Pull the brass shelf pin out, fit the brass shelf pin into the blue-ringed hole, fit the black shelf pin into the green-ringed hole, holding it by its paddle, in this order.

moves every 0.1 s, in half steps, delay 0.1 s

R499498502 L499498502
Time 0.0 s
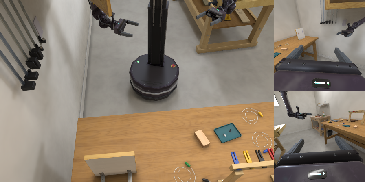C553 R485713539595507470469503405110e400654619 L592697536416507445447515583110e650617586

R499502502 L499502502
R499510502e501512498 L499510502e500512500
R499522502e500524500 L500522504e500522500
R499530502e500534500 L499530502e500532500
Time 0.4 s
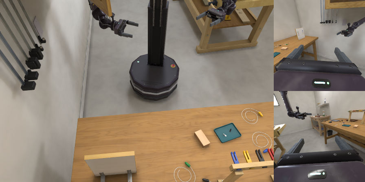C553 R485716539595507470469503405110e400657619 L592700536416507446447515583110e650619585

R499538502e501540498 L499538502e500540500
R498548503e502544497 L499548502e499550494
R501548503e502546497 L499548502e499550494
R501544503e501546498 L499544502e499546497
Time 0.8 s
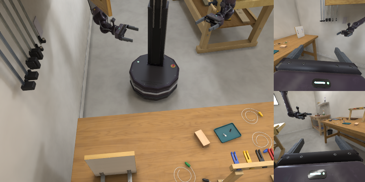C553 R484726539595507470469503405110e400666619 L592710536416507446447514583110e650630585

R499544502e501546498 L501542503e500544500
R499542502e501544498 L500542504e500544500
R499538502e500540500 L499538502e501540503
R499538502e500540500 L499538502e500540500
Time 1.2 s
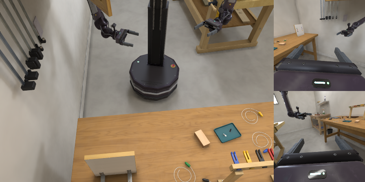C553 R485735539595507470469503405110e400676619 L592719536416507445447514583110e650639585

R499540502e501542498 L499538502e501540498
R501538503e500540500 L500538504e500538500
R501538503e500540500 L499538502e500540500
R498540503e500540500 L499540502e500540500
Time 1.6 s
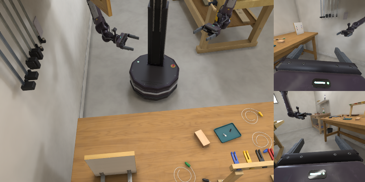C553 R485744539595507470469503405110e400684619 L592728536416507445447514583110e650648584

R499540502e500540500 L499538502e500540500
R499540502e501542498 L499538502e500540500
R499536502e500540500 L499538502e501538503
R499538502e500540500 L499538502e500540500
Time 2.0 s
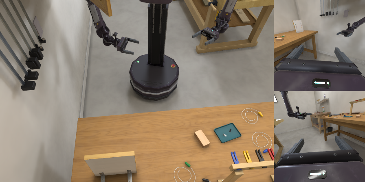C553 R485753539595507470469503405110e400693619 L592737536416507445447514583110e650657585

R499540502e501540498 L501538503e500540500
R499536502e500538500 L500538504e500538500
R499530502e497536501 L499530502e501532503
R499522502e496530502 L498522503e502522508
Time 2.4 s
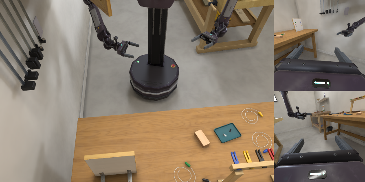C553 R484762539595507470469503405110e400702619 L592746537416507445447514583110e650665585

R499512502e499518502 L499510502e501512506
hold
R499500502
hold
hold
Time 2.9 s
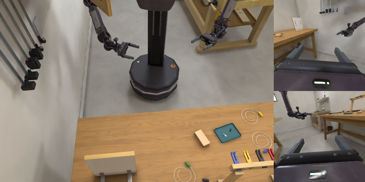C553 R484763539595507470469503405110e400704619 L592747536416507445447514583110e650667586

hold
B502500500
B507501499
B515503499
B523504498
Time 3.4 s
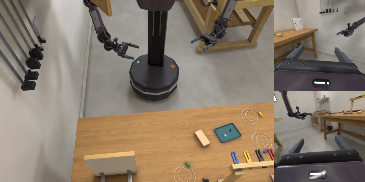C553 R484763538595507469469503405110e400704616 L592747535416507446447515583110e650667582

B531505497
B538506497
B543507497
B548508496
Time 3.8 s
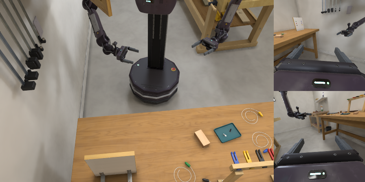C553 R483763523595507469468503405110e399704601 L591747519416507446447515584110e649667565

B553509495
B556509495
B558509495
B559510495
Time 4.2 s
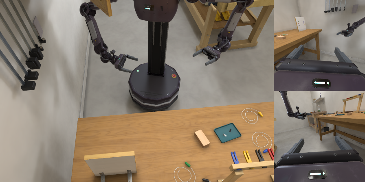C553 R481763499594507467467503406110e398704578 L589747494415507447449514585110e647667538

B559510495
B557509495
B555509496
B552509496
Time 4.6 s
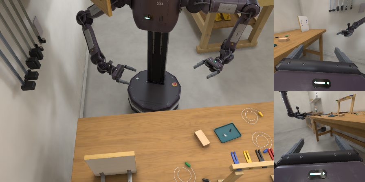C553 R479763474594507466466503406110e397704554 L586747467414507449450514585110e645667510

B548508496
B543507496
B537506497
B530505497
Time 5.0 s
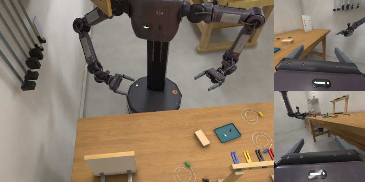C553 R476763453593507465465504407110e396704536 L583747445414507450451514586110e643667489

B522504498
B515503499
R500498504
hold
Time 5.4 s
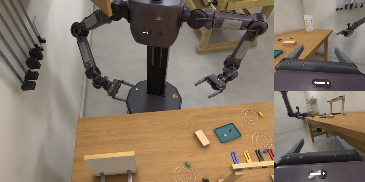C553 R475763445593507464464503407110e395704529 L582747436414507450452514586110e643667482

hold
hold
hold
R494488483501506503500
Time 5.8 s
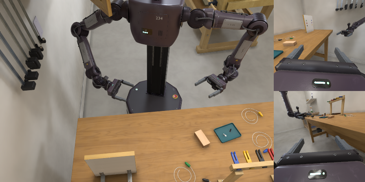C553 R475763445593507464464503407110e395704530 L583747437414507450451515586110e643667482

R489474466502512505500
R484462447505518507500 L500498504
R477450430506524510485
R472444418505528512500
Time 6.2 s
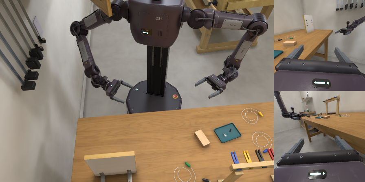C553 R473757436588512455454504411110e394701531 L582747436414507450452514586110e643667482

R471444413505530512460
R472448411508532511460
R469450412508532511460
R467454411508532511460
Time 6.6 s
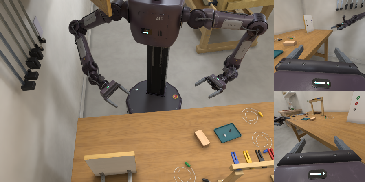C553 R466745416574523437435503424086e393700528 L582747436414507450451514586110e643667482

R468460409509532512460
R468464409510534510460
R466468410511534509472
R465474411513532510500
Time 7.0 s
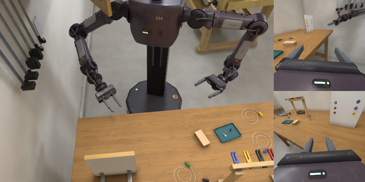C553 R459737395554533423418502443028e396704518 L582747436414507450451514586110e643667482

R465478412513532510500
R467484411512534507500
R466490412512534507500
R466496414515532506500
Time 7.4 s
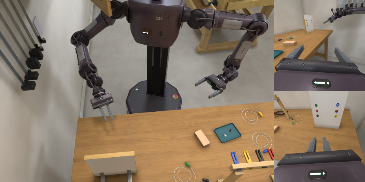C553 R452733375532544416406502465022e402708502 L582747436414507450451514586110e643667482

R468498413513532505500
R474502412511528504500
R481506411510522503500
R491506414505514503500
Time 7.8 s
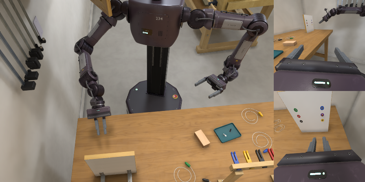C553 R446733355512553416401501487022e412706483 L583747436414507450451514586110e643667482

R500506422
R504506440
R501504462500500500500
R498500483
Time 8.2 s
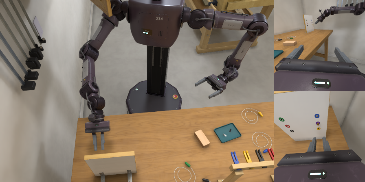C553 R446734339508555417400500491022e421702471 L583747436414507450451514586110e643667482

hold
hold
hold
hold
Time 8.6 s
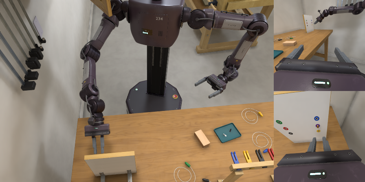C553 R446734337507555417400500491022e422702470 L583747436414507450451514586110e643667482

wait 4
R498498503
R497498505
hold
hold
hold
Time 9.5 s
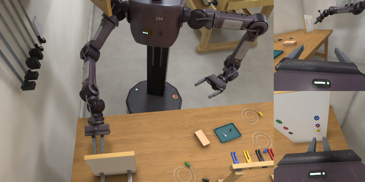C553 R445734338508555417400500491022e421702471 L583747436414507450452514586110e643667482

R502492488
R504486472
R509482464
R506484464
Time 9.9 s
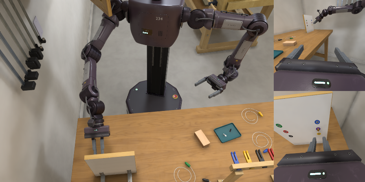C553 R446732332508555417400500491022e426698466 L583747436414507450451514586110e643667482

R504490472
R500496484
R498496495
R498496499
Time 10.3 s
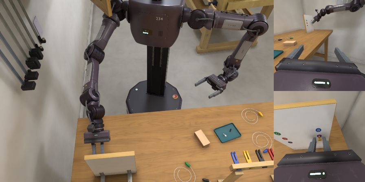C553 R447731327508555417400500491022e430694461 L583747436414507450451514586110e643667482

hold
R500498504500500500478
hold
hold
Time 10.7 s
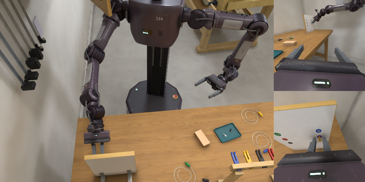C553 R447731327508555417400500491019e430694461 L583747436414507450451514586110e643667482

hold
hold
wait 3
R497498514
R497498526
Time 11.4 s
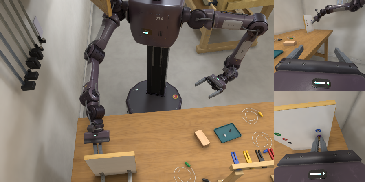C553 R447731327507555417400500491006e430695462 L583747436414507450452514586110e643667482

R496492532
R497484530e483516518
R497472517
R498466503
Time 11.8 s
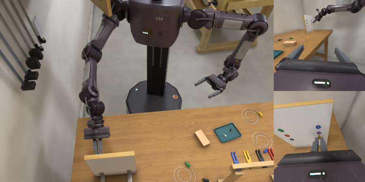C553 R447729333508555417400500491007e425698466 L582747437414507450452515586110e643667482

R497466496
R500476496
R499486497
hold
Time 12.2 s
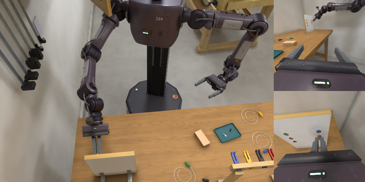C553 R447723331508555417400500491006e425696464 L583747436414507450452514586110e643667482

hold
hold
R499498497496500500500
R500498491491500500500
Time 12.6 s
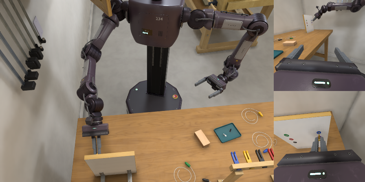C553 R447723331508554416400500491006e425696464 L583747436414507450452514586110e643667482

R500498491
R500498496
R499498497
R498498499
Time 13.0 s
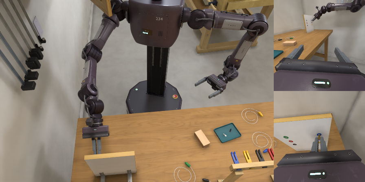C553 R447723329508552415400500491006e426696464 L583747436414507450452514586110e643667482

R498496499
R499496497
hold
hold
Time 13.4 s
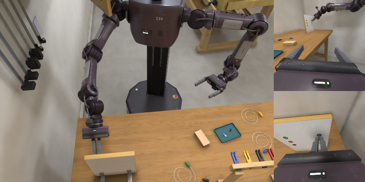C553 R447723328508552415400500491006e427695463 L583747436414507450452514586110e643667482

hold
R498496499498500499500
R499496497
R500496496
R501498494
hold
R500498496
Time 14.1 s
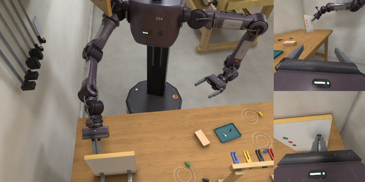C553 R447723328508552415400500491006e428694462 L583747437414507450452515586110e643667482

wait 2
R500498496
R500498491
R501498489
R500498491
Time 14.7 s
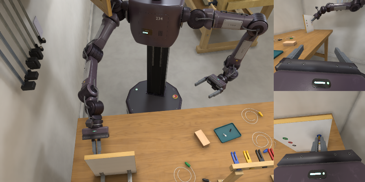C553 R447723327508552415400500491006e429694462 L583747436414507450452515586110e643667482

hold
hold
hold
R500498500
R500498504498500499516 L500498500501500498484
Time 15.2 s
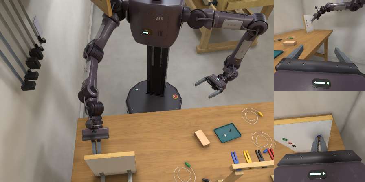C553 R447723327508552415400500491006e429694462 L583747436414507450452515586110e643667482

L502496492505496496500
R501498507 L507494483507490492460
R499498522 L513492473512486486460
R494496543 L516488463517482482460
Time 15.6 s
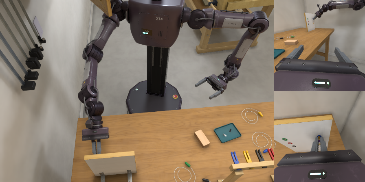C553 R447723327508551415400500491009e427695463 L584747433417513446448513584107e643660486

R485496563 L517486461519478479460
R476498571 L518488460522478478460
R460498576502500501500 L521490459521478479468
R445494577e448516560 L522492457521478479474
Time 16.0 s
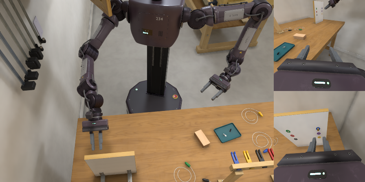C553 R443723341508551414400500491022e415701475 L588744424429534438437510577054e642647493

R438494578503500499500e450512564 L521494459522478480500
R436494577 L520496461523478483500
R438494573503498499500 L521496462523476483500
R444494567504498500500 L521496462525476484500
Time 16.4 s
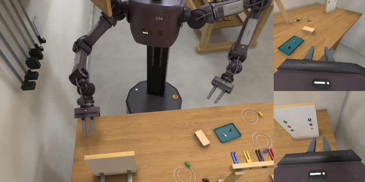C553 R430722358508553415400500491022e403702490 L593744414446554435426507566036e640639497

R457496552 L521498462525478484500
R470496534 L520502461526478487500
R486498517 L521504462526476487500
L521504463526476487500
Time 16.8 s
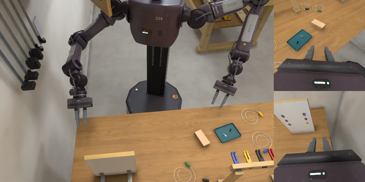C553 R422721367508554416400500490022e399701498 L597744405464571439416504553036e639639496

L522506464527478488500
L522506464528478491500
L521508466528476491500
L520510468528476491500
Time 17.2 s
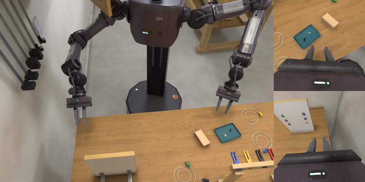C553 R422721367508554416400500490022e399701498 L602745396481585450408501538036e641647488

L518510469527478492500
L519510467526476494500
L519514470528476495500
L518514471528478495500
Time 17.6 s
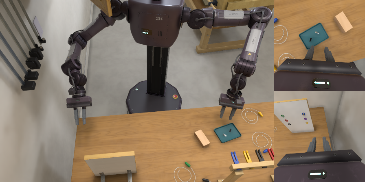C553 R422721367508554416400500490022e399700498 L607748388492594466402500521036e641666475

L514514476527480497500e464594425
L509514480524482498500e459562426
L506514481520486497500e462524433
L505512482517488498500e466492438
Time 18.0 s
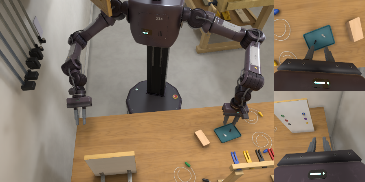C553 R422721367508554416400500490022e399700498 L610751382497599484400498506036e634679461

L507508483517486498500e465476439
L509506484515486497500e465470444
L509504484513490498500e466474451
L507500488510488499500e468480459
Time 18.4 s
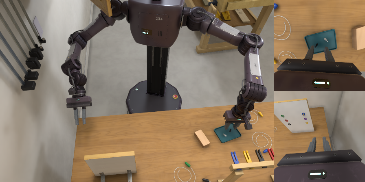C553 R422721367508554416400500490022e399701498 L611754378499600497400499496036e627673450

L505498496505474498500e479484472
L502498501501456498500e490486490
L501498503498432499500e496482491
L499498502498412499500e494474494
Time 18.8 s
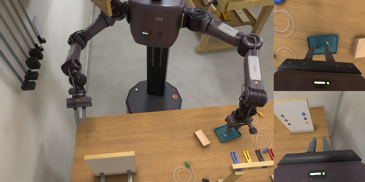C553 R422721367508554416400500490022e399700498 L612754377500600501405500470036e625669447

L498498503500404500500e493472492
L496498503500402500500e491478491
L499498502500402500500e491486492
L499498502500402500500
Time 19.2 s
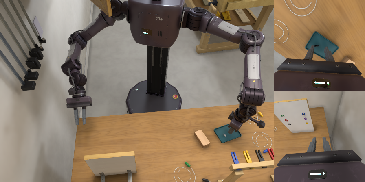C553 R422721367508554416400500490022e399701498 L612754377500600500450500414036e625664446

L498498503500402500500
L500498504500402500500e496496495
L501498503500402500500
L499498502500404500500
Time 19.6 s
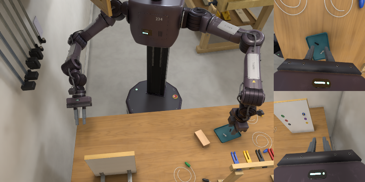C553 R422721367508554416400500490022e399700498 L613754377500600500522500402036e625664447

L498500503501404498500e495506493
L498496503501406498500e495494493
L498496503500422500500
L499498502500444500500
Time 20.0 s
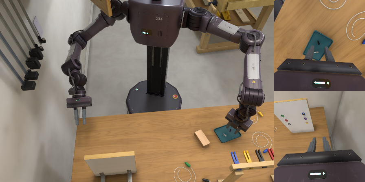C553 R422721367508554416400500490022e399700498 L612754377500600500580500440036e625664447

L501498503500470500500
hold
hold
hold
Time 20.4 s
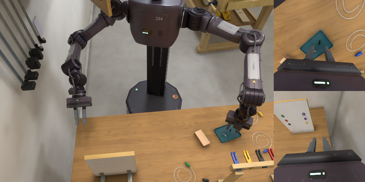C553 R422721367508554416400500490022e399700498 L613754377500600500590500457036e625665447

hold
hold
L498498503
L497496505
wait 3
L498512503500504500497
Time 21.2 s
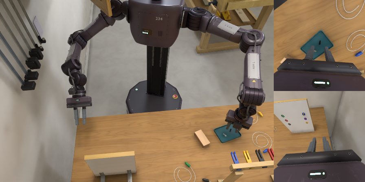C553 R422721367508554416400500490022e399700498 L612754377500600500590500457036e625664447

L498526503498508499500
L500530504498508499500
L500528504500506500500
L498520503
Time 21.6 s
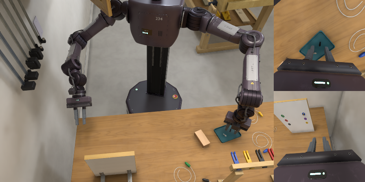C553 R422721367508554416400500490022e399700498 L612759377500600500588500452034e624666446

L499512502500500500497
hold
L500500504498500499497
hold
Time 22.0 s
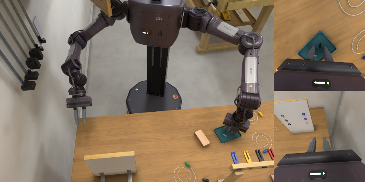C553 R422721367508554416400500490022e399700498 L612762377500600500588500452026e624667446

L501500503500500500497
hold
L499500502500500500497
hold
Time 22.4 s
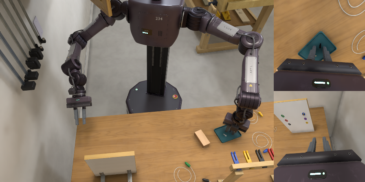C553 R422721367508554416400500490022e399700498 L612762377500600500588500452020e624667446

L501500503500500500497
hold
L501500503500500500497
hold
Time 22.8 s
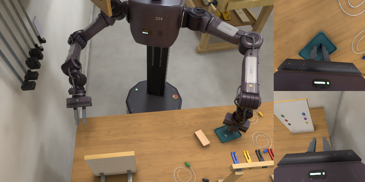C553 R422721367508554416400500490022e399700498 L612762377500600500588500452014e624667446

L499500502500500500497
hold
L498500503500500500497
hold
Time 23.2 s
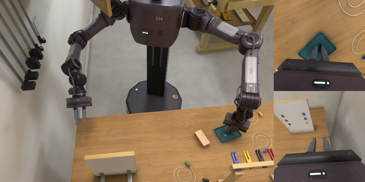C553 R422721367508554416400500490022e399700498 L612762377500600500588500452007e624667446

L501500503500500500497
hold
hold
hold
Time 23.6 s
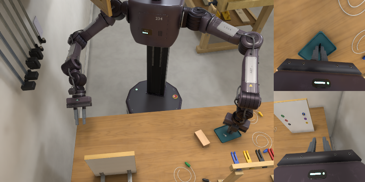C553 R422721367508554416400500490022e399700498 L612762377500600500588500452006e624667446

L502492505
L502486508
L505484512
L505488516500504500500
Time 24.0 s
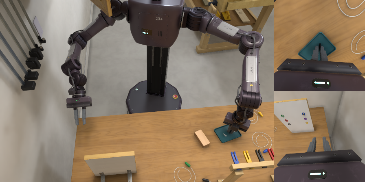C553 R422721367508554416400500490022e399700498 L613760378500600500588500452006e626667448

L503494511500522500500
L500498504500544500500
L499498502500570500500e493488492
L499498502500592500500
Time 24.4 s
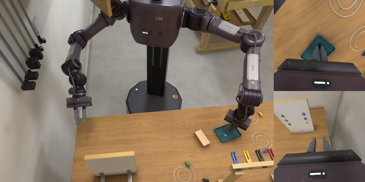C553 R422721367508554416400500490022e399700498 L614760380500600500573500432006e626665448

L499496502500600500500
L500498504498600499500
L499498502498600499500
L499498502500602500500e491488491
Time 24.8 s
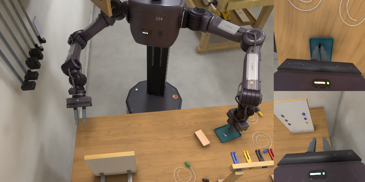C553 R422721367508554416400500490022e399700498 L614759380500600500507500400006e626664448

L498498503500602500500
L499496502500602500500
L501498503500602500500
L501498503500598500500
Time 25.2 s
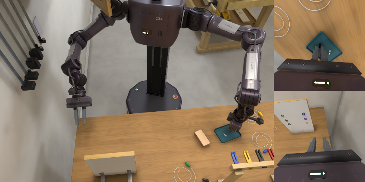C553 R422721367508554416400500490022e399700498 L613759380500600500434500424006e626661448

L498498503500580500500
L498498503500556500500
L496502511498530499500
L492504518
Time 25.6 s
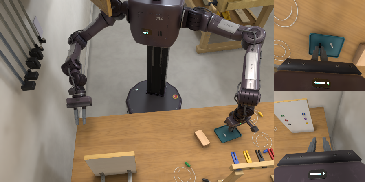C553 R422721367508554416400500490022e399700498 L613760380500600500405500468006e626661448

L496506516500500500500
L498508508
L498506503500500500500
L499502502500500500515
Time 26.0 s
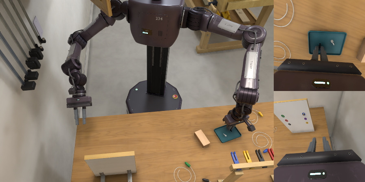C553 R422721367508554416400500490022e399700498 L613762382500600500405500470006e627661449

hold
hold
hold
hold
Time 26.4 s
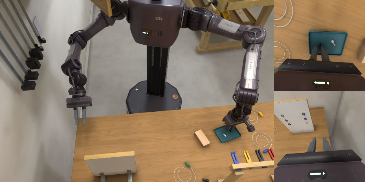C553 R422721367508554416400500490022e399700498 L613762382500600500405500470021e627661449

hold
hold
L500492504
L500486504
L499482502
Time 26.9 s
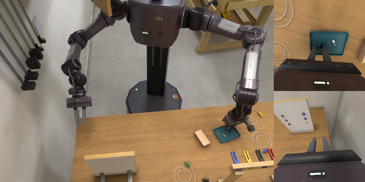C553 R422721367508554416400500490022e399700498 L613761382500600500405500470021e627661449

L499482502498500499503
L499486502492500498500
L500492500487500495507
L500494500479502493500
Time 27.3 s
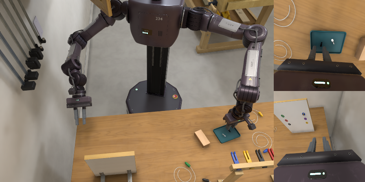C553 R422721367508554416400500490022e399700498 L613758382501600496405500470028e630661453

L500492500471502491503
L500490500465500489500
L501488498465500489500
L499490497465500489500
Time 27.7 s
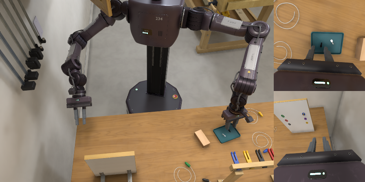C553 R422721367508554416400500490022e399700498 L613757382509596474404500470031e637664465

L498492499465500489500
L499492502465500489500
L499492502465500489500
L498494503465500489500
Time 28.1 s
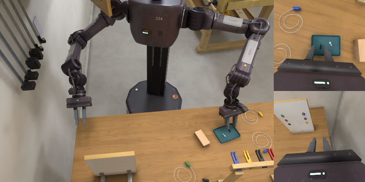C553 R422721367508554416400500490022e399700498 L613755381516585449405500470031e642668477

L498494503463500488500
L497496505463500488500e508502527
L499496506465500489500
L499496506466502490500
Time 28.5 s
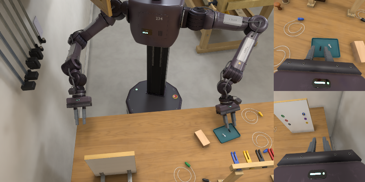C553 R422721367508554416400500490022e399701498 L613754382523567429405501470031e643669484

L497494505468502491500
L499494506474500493500
L500496504482500495500
L499498502490500497500
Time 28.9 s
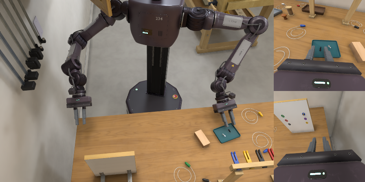C553 R422721367508554416400500490022e399701498 L613754383526550417405500470031e643669481

hold
hold
hold
hold
hold
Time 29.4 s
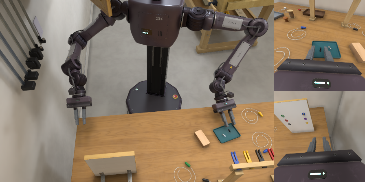C553 R422721367508554416400500490022e399701498 L613754383527547416405500470031e642670480

hold
L497508489499506502497
L495518481499510502496
L495522484500508500500
L498518492
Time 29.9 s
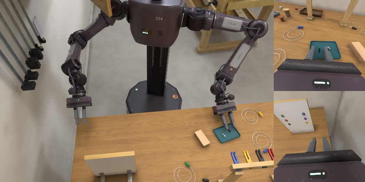C553 R422721367508554416400500490022e399701498 L612757379522547415403500475027e641670476

L498508499500502500497
L499500502
L499498502498500499497
L499498502
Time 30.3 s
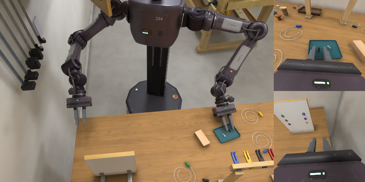C553 R422721367508554416400500490022e399701498 L612759379522547414403500475021e641671474

hold
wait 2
L501500503
L501502503
L501504503
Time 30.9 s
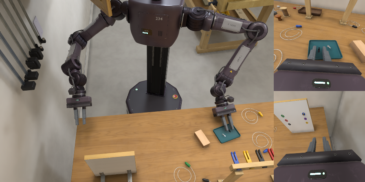C553 R422721367508554416400500490022e399701498 L612759379522546414403500475021e641671474

hold
L499502502
L498502503500500500479
L500502504
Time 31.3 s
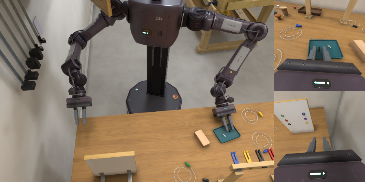C553 R422721367508554416400500490022e399701498 L612759379522546414403500475021e640671473

hold
hold
hold
hold
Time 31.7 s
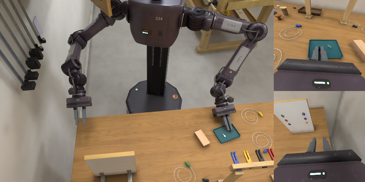C553 R422721367508554416400500490022e399701498 L612759379522546414403500475006e640671473

hold
hold
L501500503
L501492503
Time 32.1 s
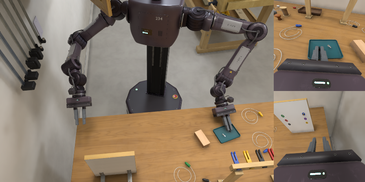C553 R422721367508554416400500490022e399701498 L612759379522546414403500475006e640671473

L501478503
L499464502
L499458502
L499464502
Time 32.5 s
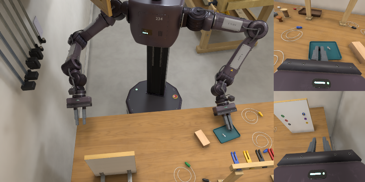C553 R422721367508554416400500490022e399701498 L612754379522547414403500475006e642670479

L501474503
L499486502
hold
L499498502
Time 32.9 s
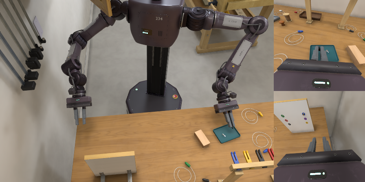C553 R422721367508554416400500490022e399701498 L612750379522547414403500475006e643669482

hold
L496496503
L482492499
L463484493500502500500
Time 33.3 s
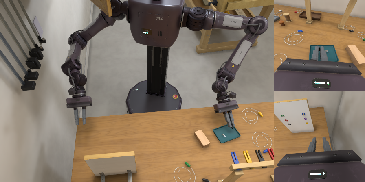C553 R422721367508554416400500490022e399701498 L611749379522547414403500475006e643669482

L436476487500504500500
L417468484500504500500
L407466482500504500500
L403466480500506500500
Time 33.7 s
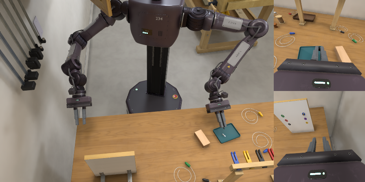C553 R422721367508554416400500490022e399701498 L594744375519547414402500478006e640670473

L403466480498506499500
L405466481498506499500
L402468482500506500500
L402470482500506500500
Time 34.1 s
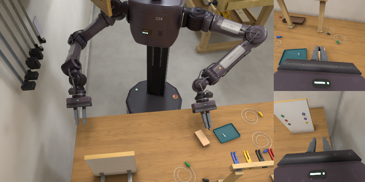C553 R422721367508554416400500490022e399701498 L572736370515546412401500483006e634670459

L403472480500506500500
L403474480500506500500
L405476481500506500500
L402476482500506500500
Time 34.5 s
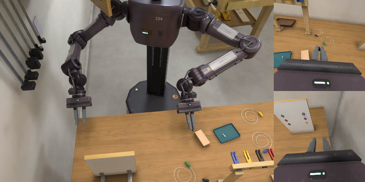C553 R422721367508554416400500490022e399701498 L551731365511546412401500488006e622677445

L401476481500506500500
L401478481498506499500
L401478481498506499500
L401480481499506502500
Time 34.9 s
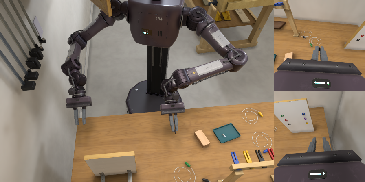C553 R422721367508554416400500490022e399701498 L529726360507545411400500492006e605686434

L401480481499506502500
L401482481498506499500
L401482481498506499500
L402484482497506501500
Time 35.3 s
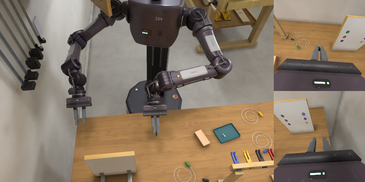C553 R422721367508554416400500490022e399701498 L506723355504545411400500496006e586689428

L402486482499508502500
L402488479499508502500
L408490472496506500500
L420492462493506501500
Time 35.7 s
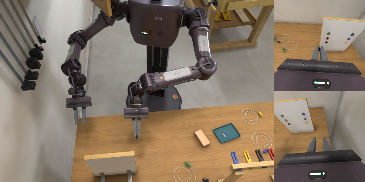C553 R422721367508554416400500490022e399701498 L484721350500544410400500500006e567684424

L451494448490504501500
L486496435486504501500
L505496441486502501500
L510496457488502500500
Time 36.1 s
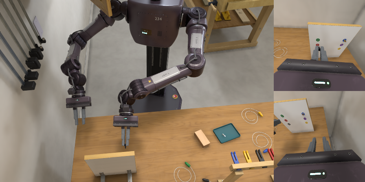C553 R422721367508554416400500490022e399701498 L477720338498536407400500502006e557678424

L507498479493502501500
hold
hold
hold
hold
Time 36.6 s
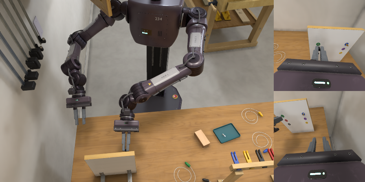C553 R422721367508554416400500490022e399701498 L478720335497533406400500503006e557677424

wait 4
L508498502
hold
hold
hold
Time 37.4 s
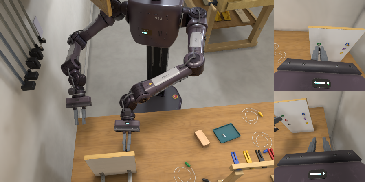C553 R422721367508554416400500490022e399701498 L478721335497533406400500503006e558677424

L503498490
L506498481497500501500
L507498483
L504498493
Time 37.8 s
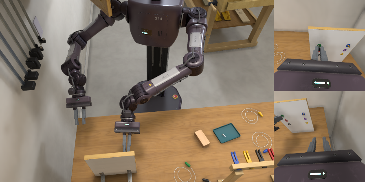C553 R422721367508554416400500490022e399701498 L479721332497532405400500503006e556676424

L504498497
L504498497
L504496497
L503496499
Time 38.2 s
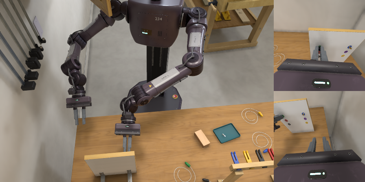C553 R422721367508554416400500490022e399701498 L479721330497532405400500503006e556676424

hold
L504498497
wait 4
L504498497497500501500
L505498496
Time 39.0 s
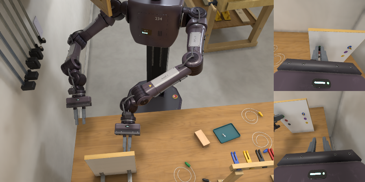C553 R422721367508554416400500490022e399701498 L479720330497532405400500503006e556676424

L503498495497500501500
L503498495496498500500
hold
L506500494497500501500
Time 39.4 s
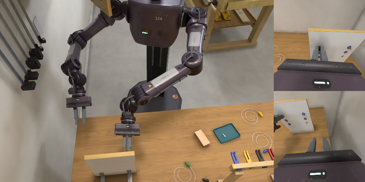C553 R422721368508554416400500490022e399701498 L478720330498530405400500503006e555676424

L507500492
L507500492497500501500
hold
L508498491497500501500
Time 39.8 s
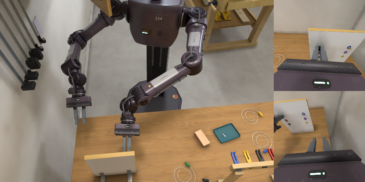C553 R422721368508554416400500490022e399701498 L478720330497528404400500503006e555676424

hold
hold
L509498489498498499500
L510498487
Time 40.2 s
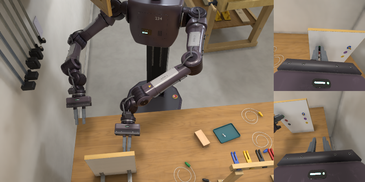C553 R422721368508554416400500490022e399701498 L478720330497528404400500503006e555676424

L510498483
L511500481
hold
hold
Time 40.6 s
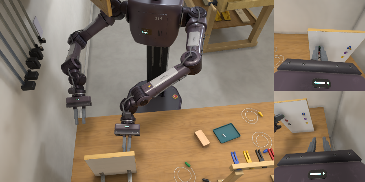C553 R422721368508554416400500490022e399701498 L478720330497528404400500503006e554676424

L509500484
L508500486
L507498488
L505498487
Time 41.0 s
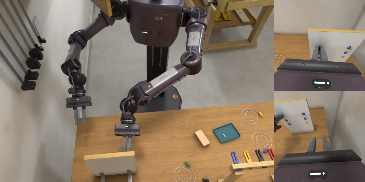C553 R422721368508554416400500490022e399701498 L478720330497528404400500503006e554676424

hold
L505498487497500501500
hold
L506498485497500501500
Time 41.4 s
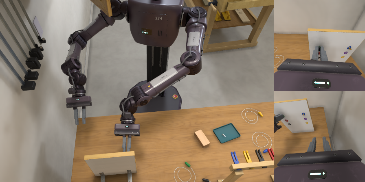C553 R422721368508554416400500490022e399701498 L478720330497527404400500503006e554676424

hold
L506498485496500503500
hold
L506498485497500501500
hold
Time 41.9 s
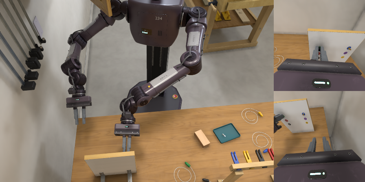C553 R422721368508554416400500490022e399701498 L478720330497526404400500503006e554676424

hold
L504498493
L503498499
L503500502
L503500502500500500500
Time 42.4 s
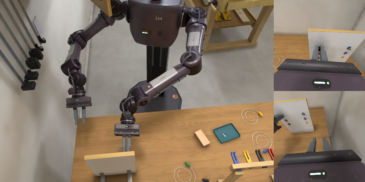C553 R422721367508554416400500490022e399701498 L478720330497526403400500503006e555676424

L503500502503500499500
L503498502
hold
hold
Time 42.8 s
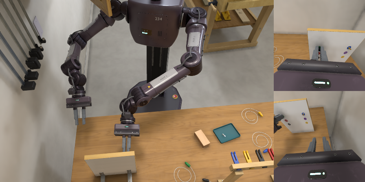C553 R422721367508554416400500490022e399701498 L478720330497527404400500503006e555676424

L504500500
L504500497
hold
L505498496
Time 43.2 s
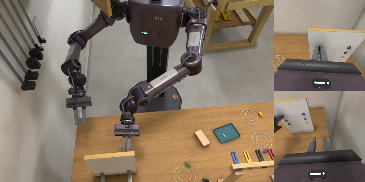C553 R422721368508554416400500490022e399701498 L478720330497527404400500503006e554676424

hold
hold
L503500499
L503500504
hold
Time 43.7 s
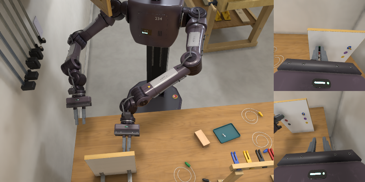C553 R422721367508554416400500490022e399701498 L478721330497527404400500503006e555676424

L503500504
L502498501
L503498499
L504500497
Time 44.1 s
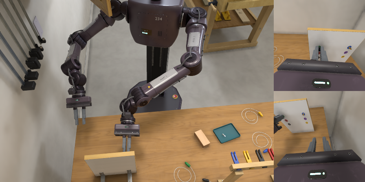C553 R422721367508554416400500490022e399701498 L478721330497527404400500503006e554676424

L503500495
hold
hold
hold
L503498499493500501500
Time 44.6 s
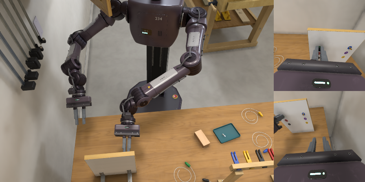C553 R422721368508554416400500490022e399701498 L478721329497527404400500503006e554676424

L503498499486500501500
L503496499481500501500
L503496499481500501500
L503494499481500501500
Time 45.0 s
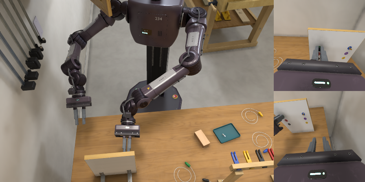C553 R422721367508554416400500490022e399701498 L478721330497516401400500503006e552676425

L503494499481500501500
L504494497487500502500
L503494495495500502500
L504494493
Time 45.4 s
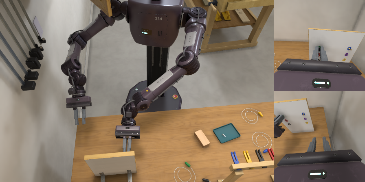C553 R422721367508554416400500490022e399701498 L478721330497506400400500503006e550676425

L505494491
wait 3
L505492491
hold
L505490491
hold
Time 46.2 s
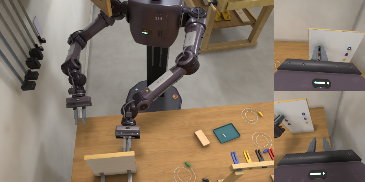C553 R422721368508554416400500490022e399701498 L478721330497506400400500503006e550676425

hold
hold
hold
L505494491
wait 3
L504494489
hold
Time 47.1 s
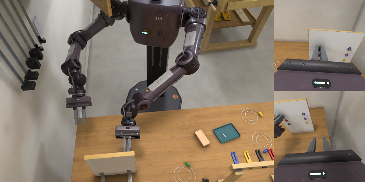C553 R422721368508554416400500490022e399701498 L478721329497506400400500503006e550677425

hold
hold
L504496489
hold
hold
L504498489
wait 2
L504500489
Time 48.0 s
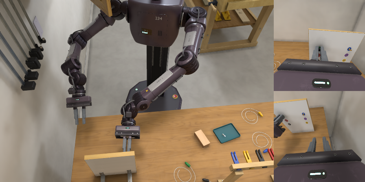C553 R422721368508554416400500490022e399701498 L478721329497505400400500503006e550677426

hold
hold
L504500489
L504502489
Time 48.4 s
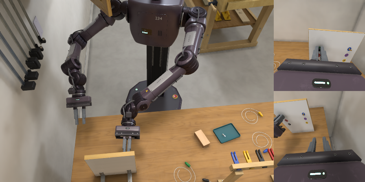C553 R422721368508554416400500490022e399701498 L478721329497505400400500503006e549677426

hold
hold
L505500487
L506498485
hold
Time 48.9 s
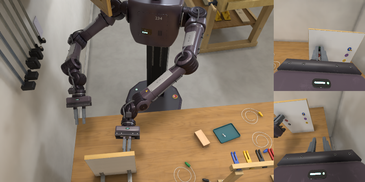C553 R422721368508554416400500490022e399701498 L478721329497505400400500503006e549677426

hold
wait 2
L504498484
hold
hold
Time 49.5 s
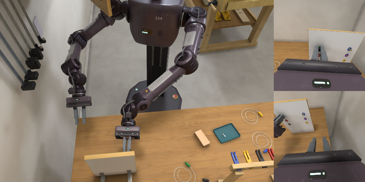C553 R422721368508554416400500490022e399701498 L478721329498505400400500502006e549677426

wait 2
L504498484497500501500
hold
L504498484497502501500
L504498489497502501500
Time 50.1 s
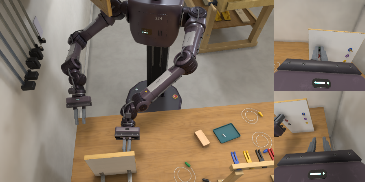C553 R422721368508554416400500490022e399701498 L478721328498504400400500502006e548678426

hold
hold
hold
L504498489497496501500
L504498489497492501500
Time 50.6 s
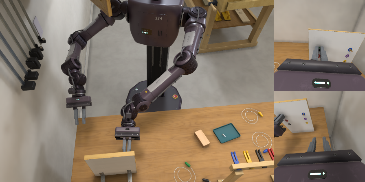C553 R422721368508554416400500490022e399701498 L478721328498503400400500502006e547678427

L504498489497492501500
L506498490497492501500
hold
hold
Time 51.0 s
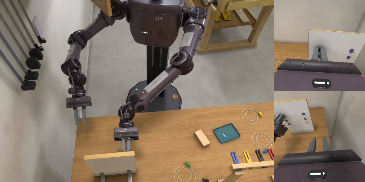C553 R422721368508554416400500490022e399701498 L478721328505501400400500495006e544680428

hold
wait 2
L504498497
L503498502500500500516
L503498504
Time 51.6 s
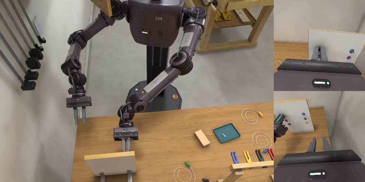C553 R422721367508554416400500490022e399701498 L478721328505501400400500495006e544680428

hold
hold
hold
hold
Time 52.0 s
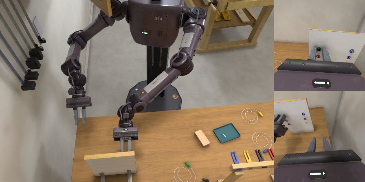C553 R422721367508554416400500490022e399701498 L478721328505501400400500495022e544680428

L503496506
L502496522
L499498538
L500500546511498501500
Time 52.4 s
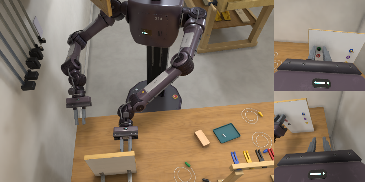C553 R422721367508554416400500490022e399701498 L478721331505501400400500495022e546679427

L501498544521496503500
L500496537526498503500
L500498530527498501500
L501498526529496502500
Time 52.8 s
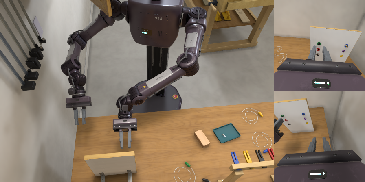C553 R422721367508554416400500490022e399701498 L477721340506517402400499494022e553680425

L500498528529496502500
L499496527529498502500
L502496524529498502500
L503496520522498501500
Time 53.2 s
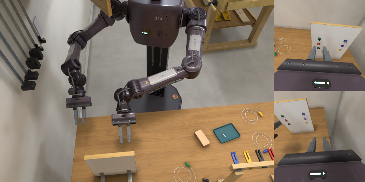C553 R422721367508554416400500490022e399701498 L477720345508538408400500491022e556686426

L501498514515498502500
L502498508
hold
hold
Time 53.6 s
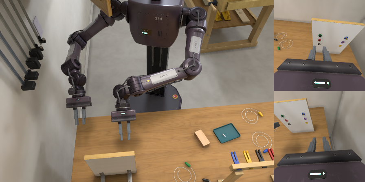C553 R422721367508554416400500490022e399701498 L477720347509547412400500490022e555689427

hold
hold
hold
hold
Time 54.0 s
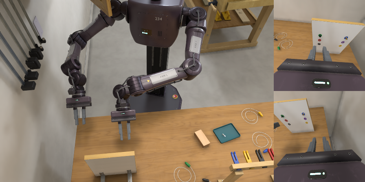C553 R422721367508554416400500490022e399701498 L477720347509547412400500490022e555689427

hold
hold
hold
hold
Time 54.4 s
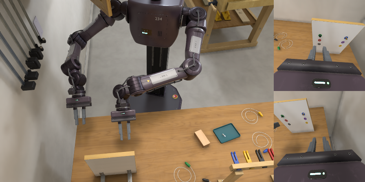C553 R422721367508554416400500490022e399701498 L477720347509547412400500490022e555689427

done
